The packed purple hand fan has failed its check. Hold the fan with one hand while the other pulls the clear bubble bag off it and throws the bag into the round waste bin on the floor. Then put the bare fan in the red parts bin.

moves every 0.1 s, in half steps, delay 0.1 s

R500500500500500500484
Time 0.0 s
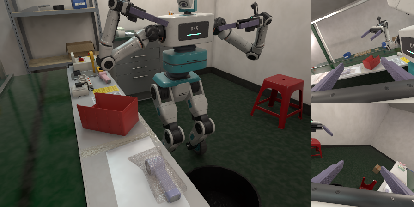C526 R505521503579529446452474416128e428573541 L592536534413507452453516587128e665588613

R499508491500502500500
R497520478503504501500
R496536457506508501500
R493552438508512502500
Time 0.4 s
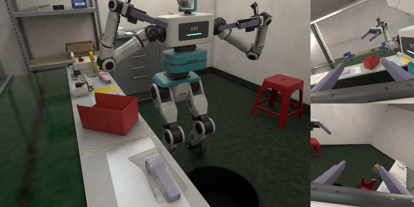C526 R505526498577530444450475417112e429576542 L592536534413507452453516587128e665588613

R490562427510514501500
R490566423511514502500
R490568420511516502500
R489568418509516503500
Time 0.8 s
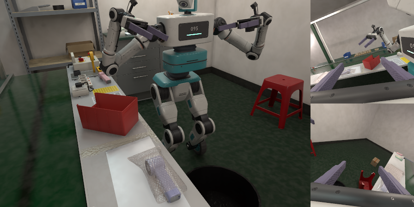C526 R503540481571536439442481421112e431583545 L592536534413507452453516587128e665588613

R489568418509516503500
R490568420510516501500
R490568420510516501500
R488568420511516502500
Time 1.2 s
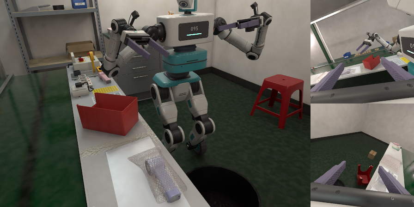C526 R501555463563542435433486427112e432585547 L592536534413507452453516587128e665588613

R488568420511516502500
R490566420508516502500
R490566420508516502500
R488566420511518502500
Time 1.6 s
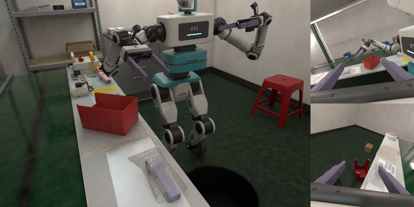C526 R499571446555548432426491434112e432583544 L592536534413507452453516587128e665588613

R488566420511518502500
R488566420508516502500
R488566420508516502500
R488566420510516501500
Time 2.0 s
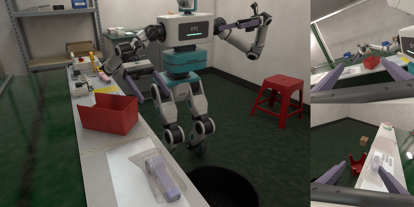C526 R496586428546555430418495442112e435581536 L592536534413507452453516587128e665588613

R489566421510516501500
R490566420508516502500
R489566418508516502500
R488566420511516502500
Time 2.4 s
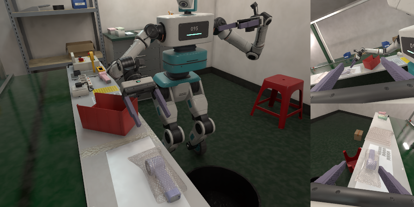C526 R494601411537561430413498451112e446583526 L592536534413507452453516587128e665588613

R488562424509516503500
R491556429508516502500
R491546443506514501500
R492530459503510501500
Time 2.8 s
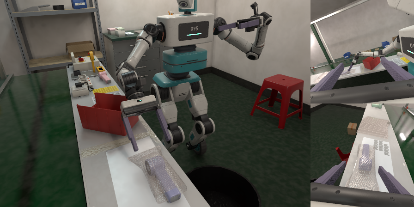C526 R492614396529566431408500461112e460582516 L592536534413507452453516587128e665588613

R496516476
R499504491500502500500
R499500498
hold
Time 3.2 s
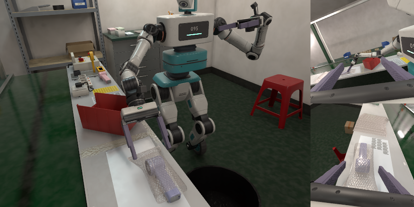C526 R491616393528567431407500462112e463581514 L592536534413507452453516587128e665588613

hold
hold
R503510491
R505522482
R508530476500502500500
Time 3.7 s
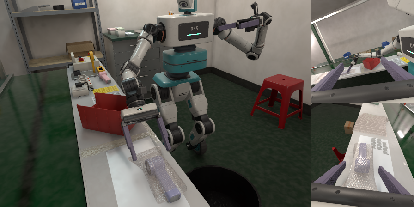C526 R492619391528567431407500463112e465580512 L592536534413507452453516587128e665588613

R508532473
R509530477
R507526481
R506522484
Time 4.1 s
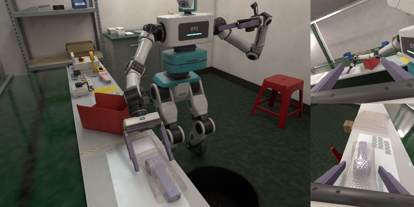C526 R494625386527567431407500463112e473577508 L592536534413507452453516587128e665588613

R506518487
R503510493
hold
R499500498
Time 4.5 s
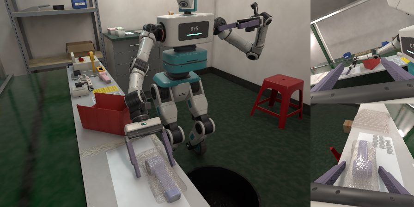C526 R494628384527567431407500463112e476574506 L592536534413507452453516587128e665588613

hold
hold
R500500500500500500460
R500500500500500500460
R500500500500500500460
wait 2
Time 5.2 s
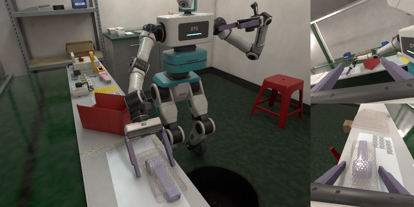C526 R494628384527567431407500463106e477574506 L592536534413507452453516587128e665588613

R500500500500500500460
R500500500500500500490
R500500500500500500490
R500500500500500500490
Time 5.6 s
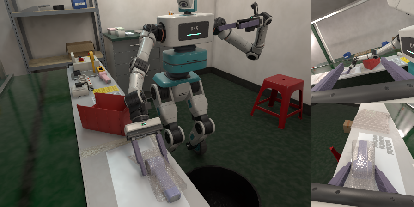C526 R494628384527567431407500463066e477574506 L592536534413507452453516587128e665588613

R498500501500500500490
R500500500500500500490
R500500500500500500490
R500500500500500500490
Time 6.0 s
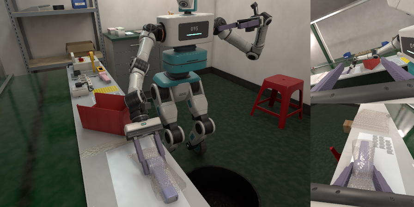C526 R494628384527567431407500463057e477574506 L592536534413507452453516587128e665588613

R500500500500500500490
hold
hold
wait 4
R498482504 L501506497502500499460
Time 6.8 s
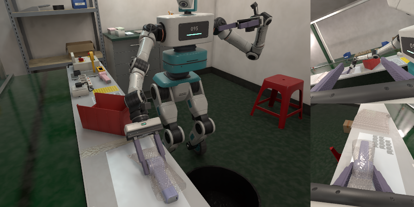C526 R494628384527567431407500463057e477574506 L592536534413507452453516587128e665588613

R497462509 L501512494502502496460
R497438517 L501518490504502495460
R500422526500498500500e459514518 L501522487504502495500
R510420544500490500500 L503528486504502492460
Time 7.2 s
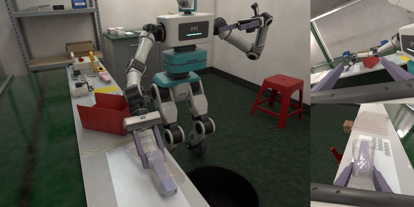C526 R494618387527567431407499463057e469577509 L592539532412510453455515588111e666588612

R525428560500480500500 L503532483507502488460
R542450575499472498500 L501538480508504487472
R555472583501468497500 L503544476508504487500
R562486586502464499500 L503546476508504487500
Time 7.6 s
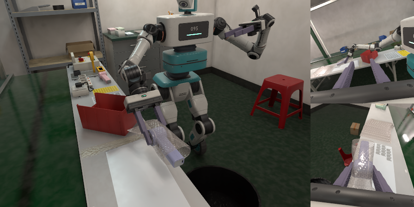C526 R500605401537567436414499450057e458581516 L593546528412520456459514590054e666586609

R564492590500462500500 L505544478508504487500
R564494590499464498500e477520527 L505544478508504487500
R562492591499464498500e482518524 L503544476508504487500
R562492591502462499500 L505546475510504486500
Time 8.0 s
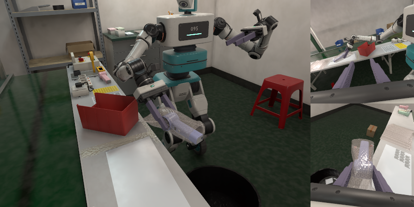C526 R514603421552567447430499429057e452584522 L594556523413531461463512592054e666584604

R562492591502462499500 L506544477510504486500
R562492591500464500500 L506544477508502487500
R562492591499464498500 L505544478508502487500
R561494592501462497500 L503544476508504487500
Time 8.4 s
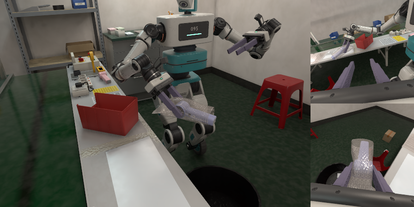C526 R527601441564568463451498413057e449586526 L595566518416542466467509594054e665583599

R559494590502464499500 L503544476508504487500
R558492591502464499500e511512502 L506546477510504486500
R558490591500464500500 L505544478510504486500
R557492590500464500500 L505542478508504487500
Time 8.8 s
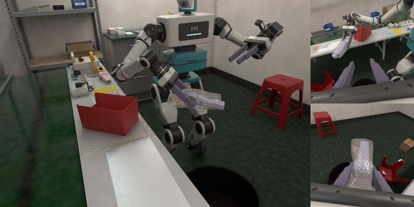C526 R540600461572567482476499403057e451588526 L596576512419552473471505596054e664581592

R558492591502464499500 L505540478507504488500
R556492592502464499500 L507536481507502488500
R554492589500466500500 L503532483505502489500
R551492584499468498500 L503524486504502492500
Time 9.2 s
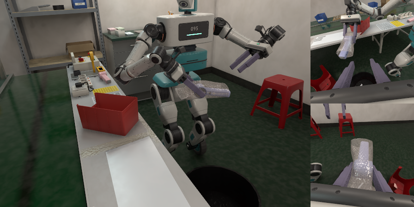C526 R553598481573568501503499400057e455589524 L597585508423560478474502597054e662580587

R543494577502470499500 L502520489504502495500
R533494557502478499500 L503514493504500495500
R521496536500486500500e523508495 L502510496502500496500
R511498517 L501504497
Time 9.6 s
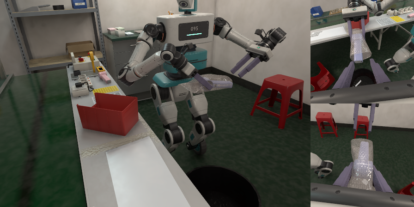C526 R561597495572568515522499402057e461590522 L597589506425564481475500597054e661579585

R503500505
R500500500502498499500
L500500500
hold
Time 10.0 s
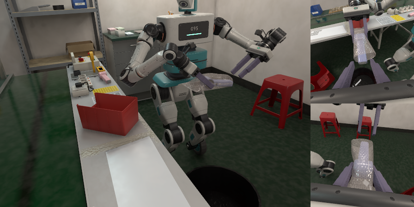C526 R562597497571568517525499403057e462591522 L597589506426564481475500597054e661579584

L497502499500500500494
L489512498
L478524495499500503500
L470532494499500506500
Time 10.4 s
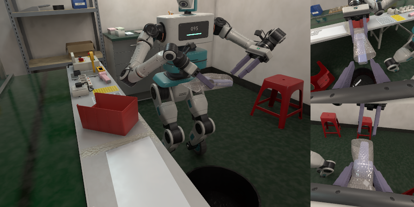C526 R562597497571568517525499403057e462591522 L596591505426564481475500597048e659580584

L466534492497500507500
L471530493
L477524494498500504500
L486514497
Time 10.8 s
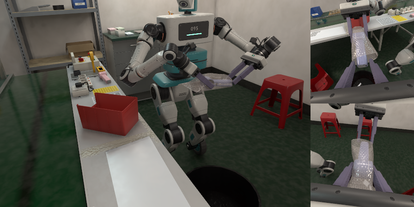C526 R562597497571568517525499403057e461591522 L589598504423561480476500597048e656585585

hold
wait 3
L500500500500500500460
L500500500500500500460
L500500500500500500460
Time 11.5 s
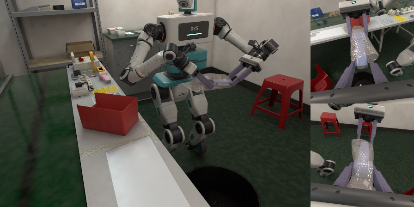C526 R562597497571568517524499403057e461591522 L588599503423560480476501597048e656586585

L500500500500500500460
R500498500 L500498500500500500490
L500498500500500500490
L500500500500500500490
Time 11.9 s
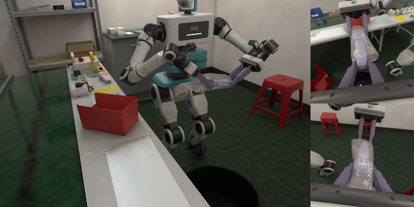C526 R562597497571568518525499403057e462591522 L588599503423560480476501597037e656585585

hold
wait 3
R500500500499500498540
R500500500499500498540
R500500500500500500540
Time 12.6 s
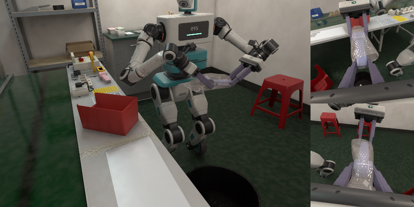C526 R562597497572567517525499403071e461591522 L588599503423560480476501597037e656585585

R498500501500500500540
R500500500500500500535
R500500500
hold
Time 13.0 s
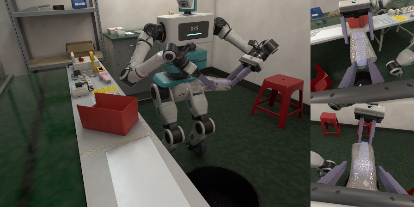C526 R562597497572568517524499403126e461591522 L588599503423560480476500597037e656585585

hold
hold
hold
R492500498
R478500495
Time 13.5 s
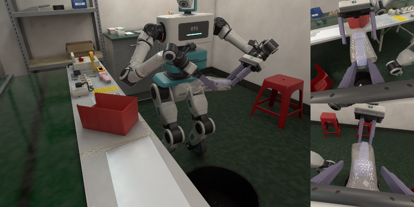C526 R562597497572568517524499403128e461591522 L588599503423560480476501597037e656585585

R463502491501500497500
R452504489502500496500
R447502485502500496500
R444502484503500498500
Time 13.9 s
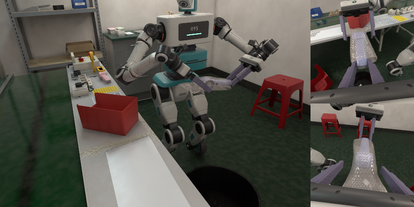C526 R552598494573566518524499403128e453589526 L588599503423560480476501597037e656585585

R452502489503500498500
R464502493
R480502494
R491500497
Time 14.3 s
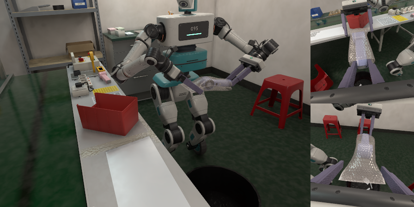C526 R544598492574564519524500403128e448588529 L588599503423560480476500597037e656585585

R497500499500500500500
R500500500
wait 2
R500500500500500500460
R500500500500500500460
R500500500500500500460
hold
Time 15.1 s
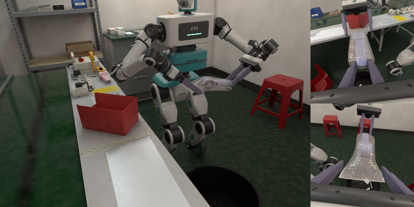C526 R543598492574564519524500403127e448588529 L588599503423560480476501597037e656585585

R501500502500500500460
R501500502500500500490
R500500500500500500490
R500500500500500500490
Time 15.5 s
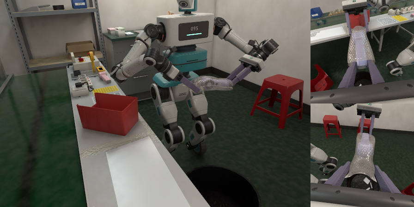C526 R543598492574564519524500403078e448588529 L588599503423560480476501597037e656585585

R500500500500500500490
R500500500500500500490
R500500500500500500490
R500500500500500500490
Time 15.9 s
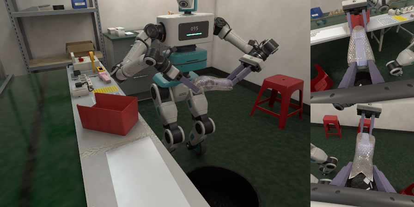C526 R543598492574564519524500403074e448588529 L588599503423560480476501597037e656585585

R500500500500500500490
R500500500500500500490
R500500500500500500490
R500500500500500500490
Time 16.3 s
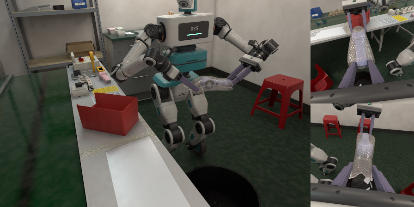C526 R543598492574564519524500403055e448588529 L588599503423560480476500597037e656585585

R500500500500500500490
R500500500500500500490
R500500500500500500490
hold
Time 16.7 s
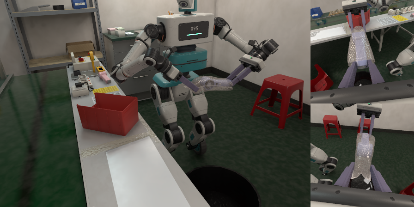C526 R543598492574564519524500403054e448588529 L588599503423560480476501597037e656585585

hold
R500498500500500500490
R500498500500500500490
R500500500500500500490
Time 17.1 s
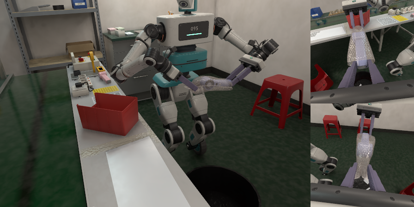C526 R543598492574564519524500403034e448588529 L588599503423560480476501597037e656585585

R500500500500500500490
R500500500500500500490
R500500500500500500490
R500500500500500500493
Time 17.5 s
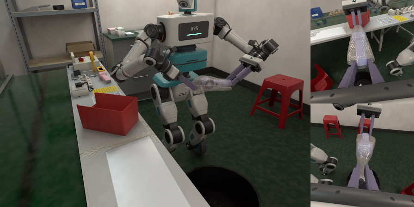C526 R543598492574564519524500403014e448588529 L588599503423560480476501597037e656585585

R500500500500500500493
hold
hold
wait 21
R486498497 L506500501
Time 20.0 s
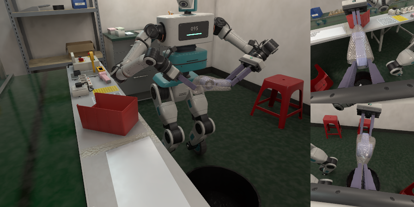C526 R543598492574564519524500403005e448588529 L588599503423560480476501597037e656585585

R471496493 L514500503
R463496491 L520502506
R459496489e483494511 L523502506
R453492488e483494511 L526502507
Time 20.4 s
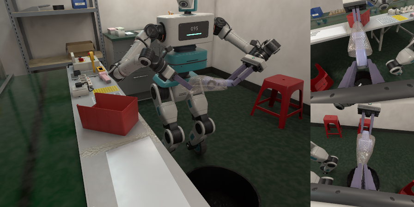C526 R536597490574564519524500403005e444586531 L592600504423560480476501597037e658585587

R448492486 L529504507
R445492486 L529504507
R447494485 L527504508
R448494486 L529504507
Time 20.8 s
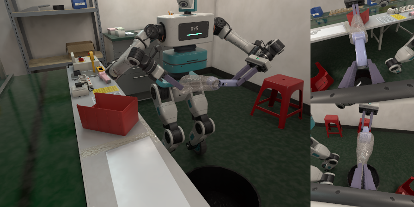C526 R524595487574564519524500403005e439583533 L598601506423560480476501597037e660585590

R449496488 L527504508
R459514496500504500500 L516502506502502499500
R477538505500508500500 L499502503501504497500
R508564519499510503500 L479500497501506497500
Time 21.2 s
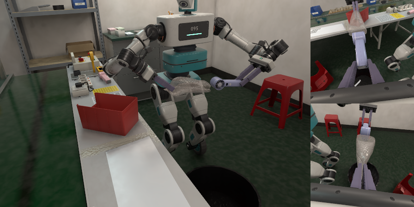C526 R516599486575564516521500402005e435582538 L601601507423561482477500597037e661584590

R533580528499512503500 L465498494501508497500
R544588533501514502500 L458498491502508496500
R546590537501514502500e511548553 L456498491501506494500
R546590537498514501500 L456496491499506496500
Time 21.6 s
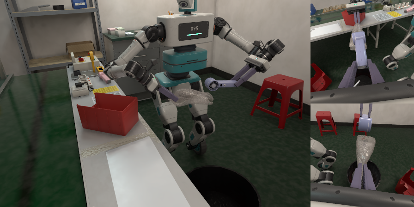C526 R524617493575565509511501401005e435591549 L593601506425565487483500598037e657583584

R546590534498514501500 L458496491501508497500
R546590534501514502500 L458496491501508497500
R549588530501516502500 L458496491501506497500
R554586524499518503500 L458496491501506497500
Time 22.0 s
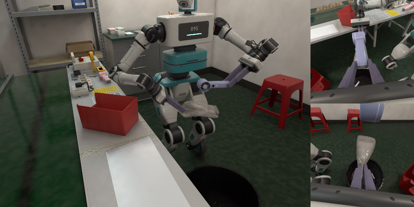C526 R535637500575566501500501400005e439600560 L583601504426567492488500599037e653582577

R562584514499522503500e546548541 L458496491501508497500e473500470
R569580500499528503500e562554540 L457496493501508497500
R573574488499532503500 L457496493501506497500
R579564474499534503500 L458498491501506497500
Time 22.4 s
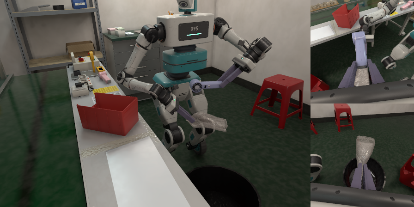C526 R550655501573567486480500402005e452611568 L574600502428569496494499600037e647581570

R581554463499536503500 L460496490501508497500
R578540455498536501500 L464496493501506497500
R573530454498532501500 L471496495501504497500
R554520462501524502500 L484500498
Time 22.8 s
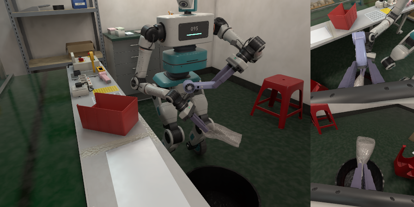C526 R567665492566568468456500410005e474619571 L566600501430571500498498600037e642578565

R533512474501518502500
R514504486 L500498500
hold
R499500498
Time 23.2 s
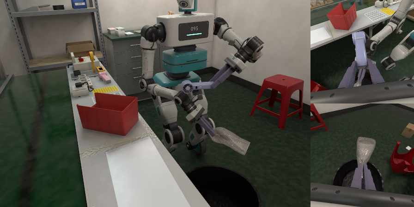C526 R572666488563568463449500414005e482621571 L565600500430571500499498600037e641578564

hold
R497500499500500500540
R500500500500500500540
R500500500500500500540
R500500500500500500540
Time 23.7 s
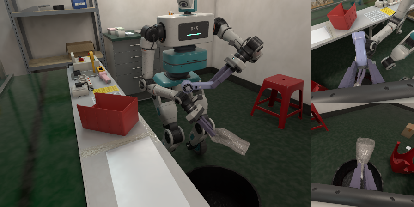C526 R572666488563568463449500414030e482621571 L565599500430571500499498600037e641578564

R500500500500500500540
R500500500500500500540
R500500500500500500540
R500500500500500500533
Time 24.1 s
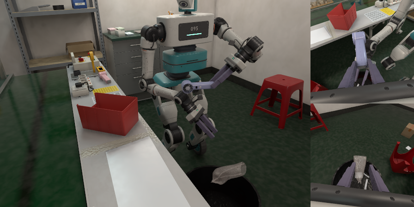C526 R572666488563568463449500414066e482621571 L565599500430571500499498600037e641578564

hold
hold
hold
hold
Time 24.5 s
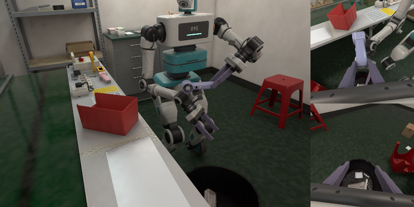C526 R572666488563568463449500414088e482621571 L565600500430571500499498600037e641578564

R496500501
R482502505e489500509
R462506508500496500500e469496511
R438510515501494502500
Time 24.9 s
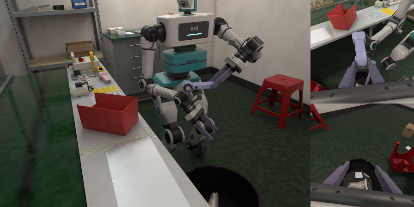C526 R569667489563568463450500414088e478620573 L566600500430571500499498600037e641578564

R416510517501492502500
R404510522501490502500
R401504520501488504500
R402494522502488503500
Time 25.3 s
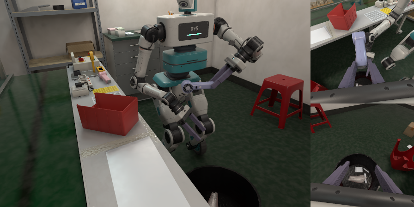C526 R550669493564570468456500410088e459615574 L565599500430571500499498600037e641578564

R403480521502486503500
R409462519502482503500
R420444517502482503500e422442491
R438424512501480502500e436444487
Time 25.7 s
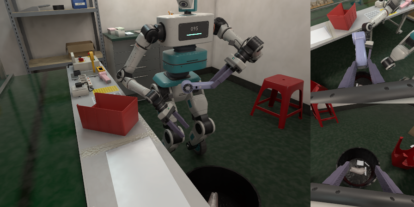C526 R530663498565572477466500406088e440602574 L565600500430571500499498600037e641578564

R456410510501480502500
R472404504499482503500
R484400501501482502500
R494398499501482502500
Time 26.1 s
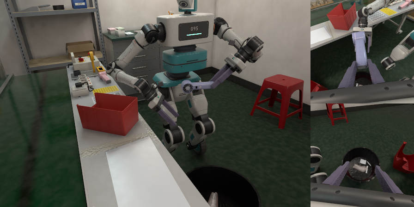C526 R521643500567573486480499402088e429590568 L565599500430571500499498600037e641578564

R498398497501484502500
R501398497501484502500
R501396497500484500500
R503400498500484500500
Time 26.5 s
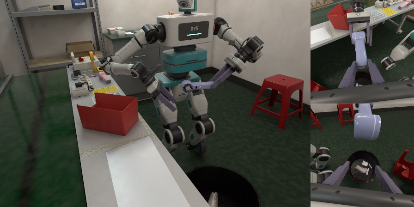C526 R520620499567574495493500400088e425581557 L565600500430571500499498600037e641578564

R511408498500484500500
R526430500500488500500
R539454501500492500500e511472447
R549476501
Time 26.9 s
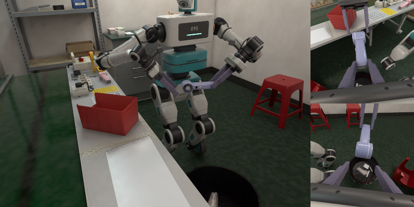C526 R524602499566575502503500400088e426572544 L565600500430571500499498600037e641578564

R553492501
R549500501
R539500501
R522500500
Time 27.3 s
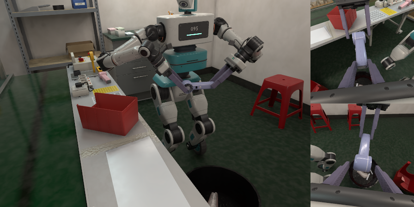C526 R535600499566575502504500400088e431575537 L565600500430571500499498600037e641578564

hold
hold
hold
R500500500500500500460
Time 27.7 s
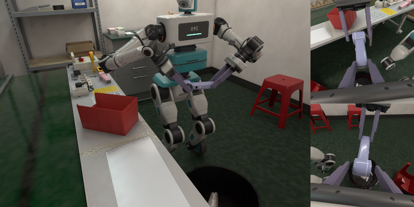C526 R536600499567575502504500400088e432575536 L565599500430571500499498600037e641578564

R500500500500500500460
R500500500500500500460
R500500500500500500460
R500500500500500500460
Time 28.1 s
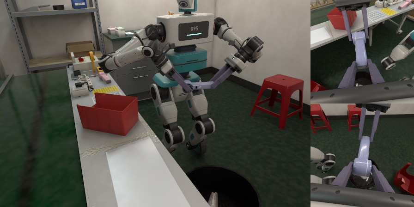C526 R536600499567575502504500400054e432575536 L566599500430571500498499600037e642578564

R500500500500500500490 L499500503500502500500
R500500500500500500490
R499500498500500500490
L500500500
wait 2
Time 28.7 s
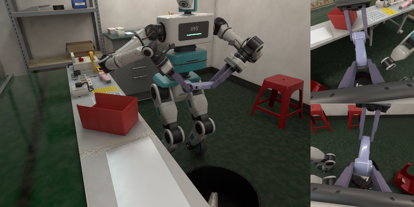C526 R536600499567575502504500400054e432575536 L565600500430571500498499600037e641578564

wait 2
L501498502500502500527
hold
R500500500
L500500500
hold
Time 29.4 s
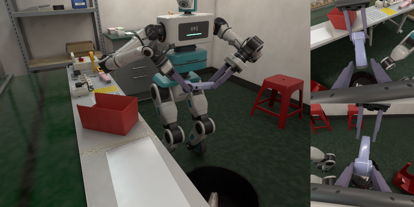C526 R536600499566575502504500400054e432575536 L566599500430572500499499600064e641578564

hold
hold
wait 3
R493492500 L507492500
R478480500 L519480500499496503500
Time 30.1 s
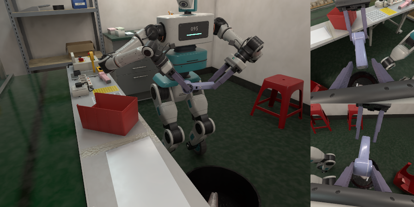C526 R536600499566575502504500400054e431575536 L566599500430571500499499600064e642578564

R457468497500504500500 L532466498498492504500
R433458494500506500500e459458539 L544454497498490504500
R417462487499506498500e469492551 L551446497499488506500
R406478481499508498500 L551446497499488506500
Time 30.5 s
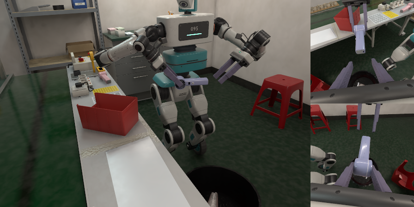C526 R522592498567574499500499400054e424569544 L575589500428569494491500600064e648575567

R400492475498508501500 L544454497501488504500
R396498473498508501500 L532464498499492503500
R396500473498510501500 L519480500499496503500
R396500473497510499500 L507492500
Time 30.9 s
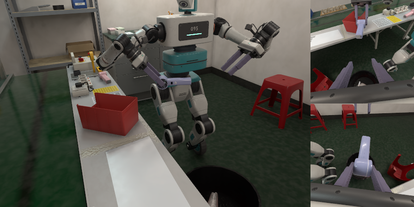C526 R500590492567574494493497400054e425578554 L583581499426567489485500599064e652573570

R396500473497508499500
R396500473498508501500
R396500473498510501500e486484519
R396500473497510499500e480472518
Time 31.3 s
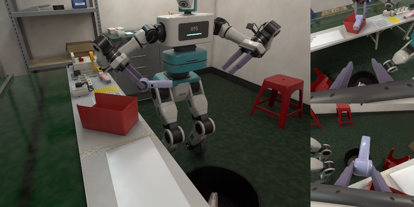C526 R477590486567573488487495401054e424579559 L583581499426567489485500599064e652573570

R396500473497510499500e480468513
R396500473497510499500e486472504
R396498473497508499500e487468499
R396500473497510499500e486462493
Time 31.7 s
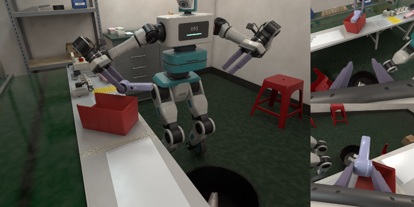C526 R454589481567572482480493402054e420572560 L583581499426567489485500599064e652573570

R399500473498510501500e490464488
R404500475498508501500e494466480
R421500478498508501500
R444502484498506501500
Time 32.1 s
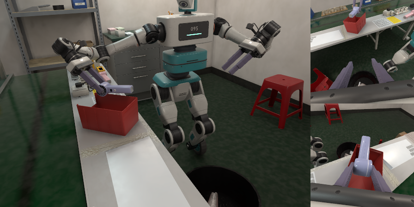C526 R434589475566572477474492404054e419565556 L583581499426567489485500599064e652573570

R468502492
R486502497500502500500
R497500499
hold
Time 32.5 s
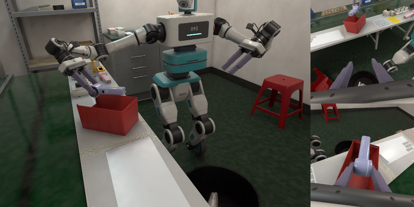C526 R430589474565572475473491404054e418563555 L583581499426567489485500599064e652573569

hold
R498518501503504501500
R497538499508508502500
R496560501512510504500
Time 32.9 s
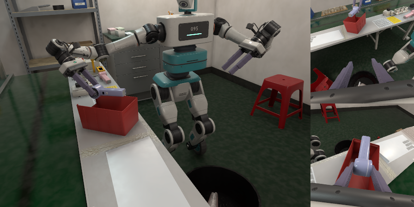C526 R430593474564573475470494405054e419564556 L583581499426567489485500599064e652573569

R494574502514510507500
R497578502510508508500
R498574501506504508500
R498570501504502507500
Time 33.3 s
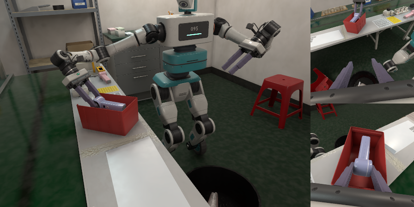C526 R429610474558579478465500406054e419567558 L583581499426567489485500599064e652573569

R498562501503502505500
R498548501501500504500
R498536501499500503500
R500526500
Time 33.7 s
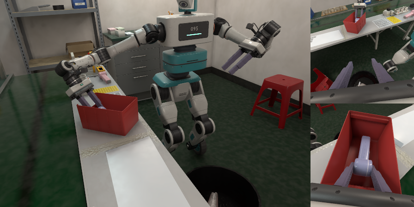C526 R428622475555581479464500407054e420570558 L583581499426567489485500599064e652573569

R500520500
R499510498
hold
R500500500
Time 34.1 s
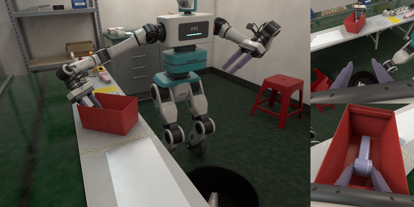C526 R428625474555581479464500407054e420570558 L583581499426567489485500599064e652573569

hold
R500500500501500502518
hold
hold
hold
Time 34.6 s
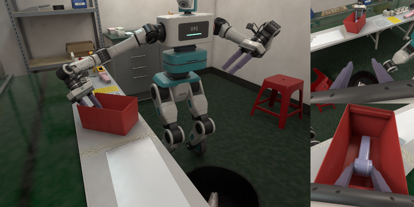C526 R429625474554581479464500407071e420570558 L583581499426567489485500599064e652573569

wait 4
R498498501
R497484502
R492468503
R491448504
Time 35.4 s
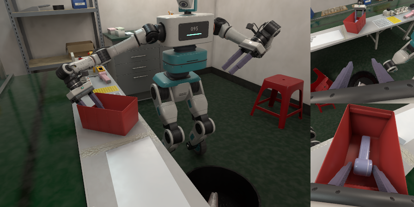C526 R428622475554581479464500407072e419569558 L583581499426567489485500599064e652573569

R487434506
R484426508499500496500
R481420508498500494500
R477416508497500492500
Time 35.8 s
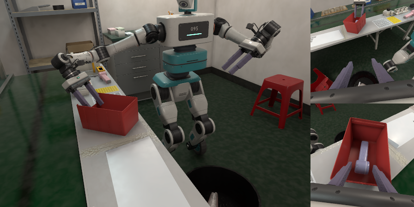C526 R425607476556580478464500407072e418565557 L583581499426567489485500599064e652573569

R475414509497498488500
R475420509496498486500
R477428508495500489500
R484446505497500492500
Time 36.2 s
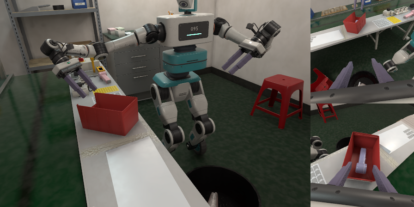C526 R419589478562574476464500407072e418559553 L583581499426567489485500599064e652573569

R491466504499500496500
R496484501
R498496501
hold
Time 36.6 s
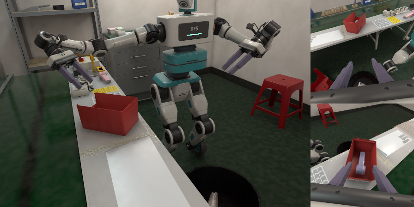C526 R417582479565572475464500407072e418556552 L583581499426567489485500599064e652573569

hold
hold
hold
hold
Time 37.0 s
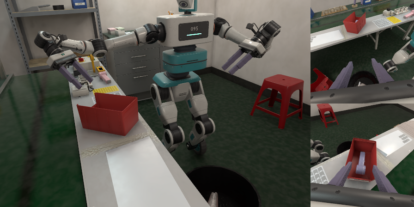C526 R417582479565572475464500407072e418556552 L583581499426567489485500599064e652573569

hold
hold
hold
hold
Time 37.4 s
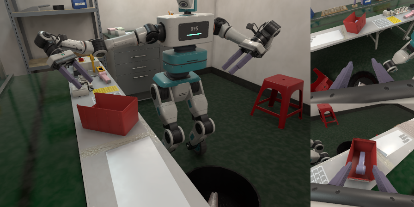C526 R417583479565572476464500407072e418556552 L583581499426567489485500599064e652573569

done
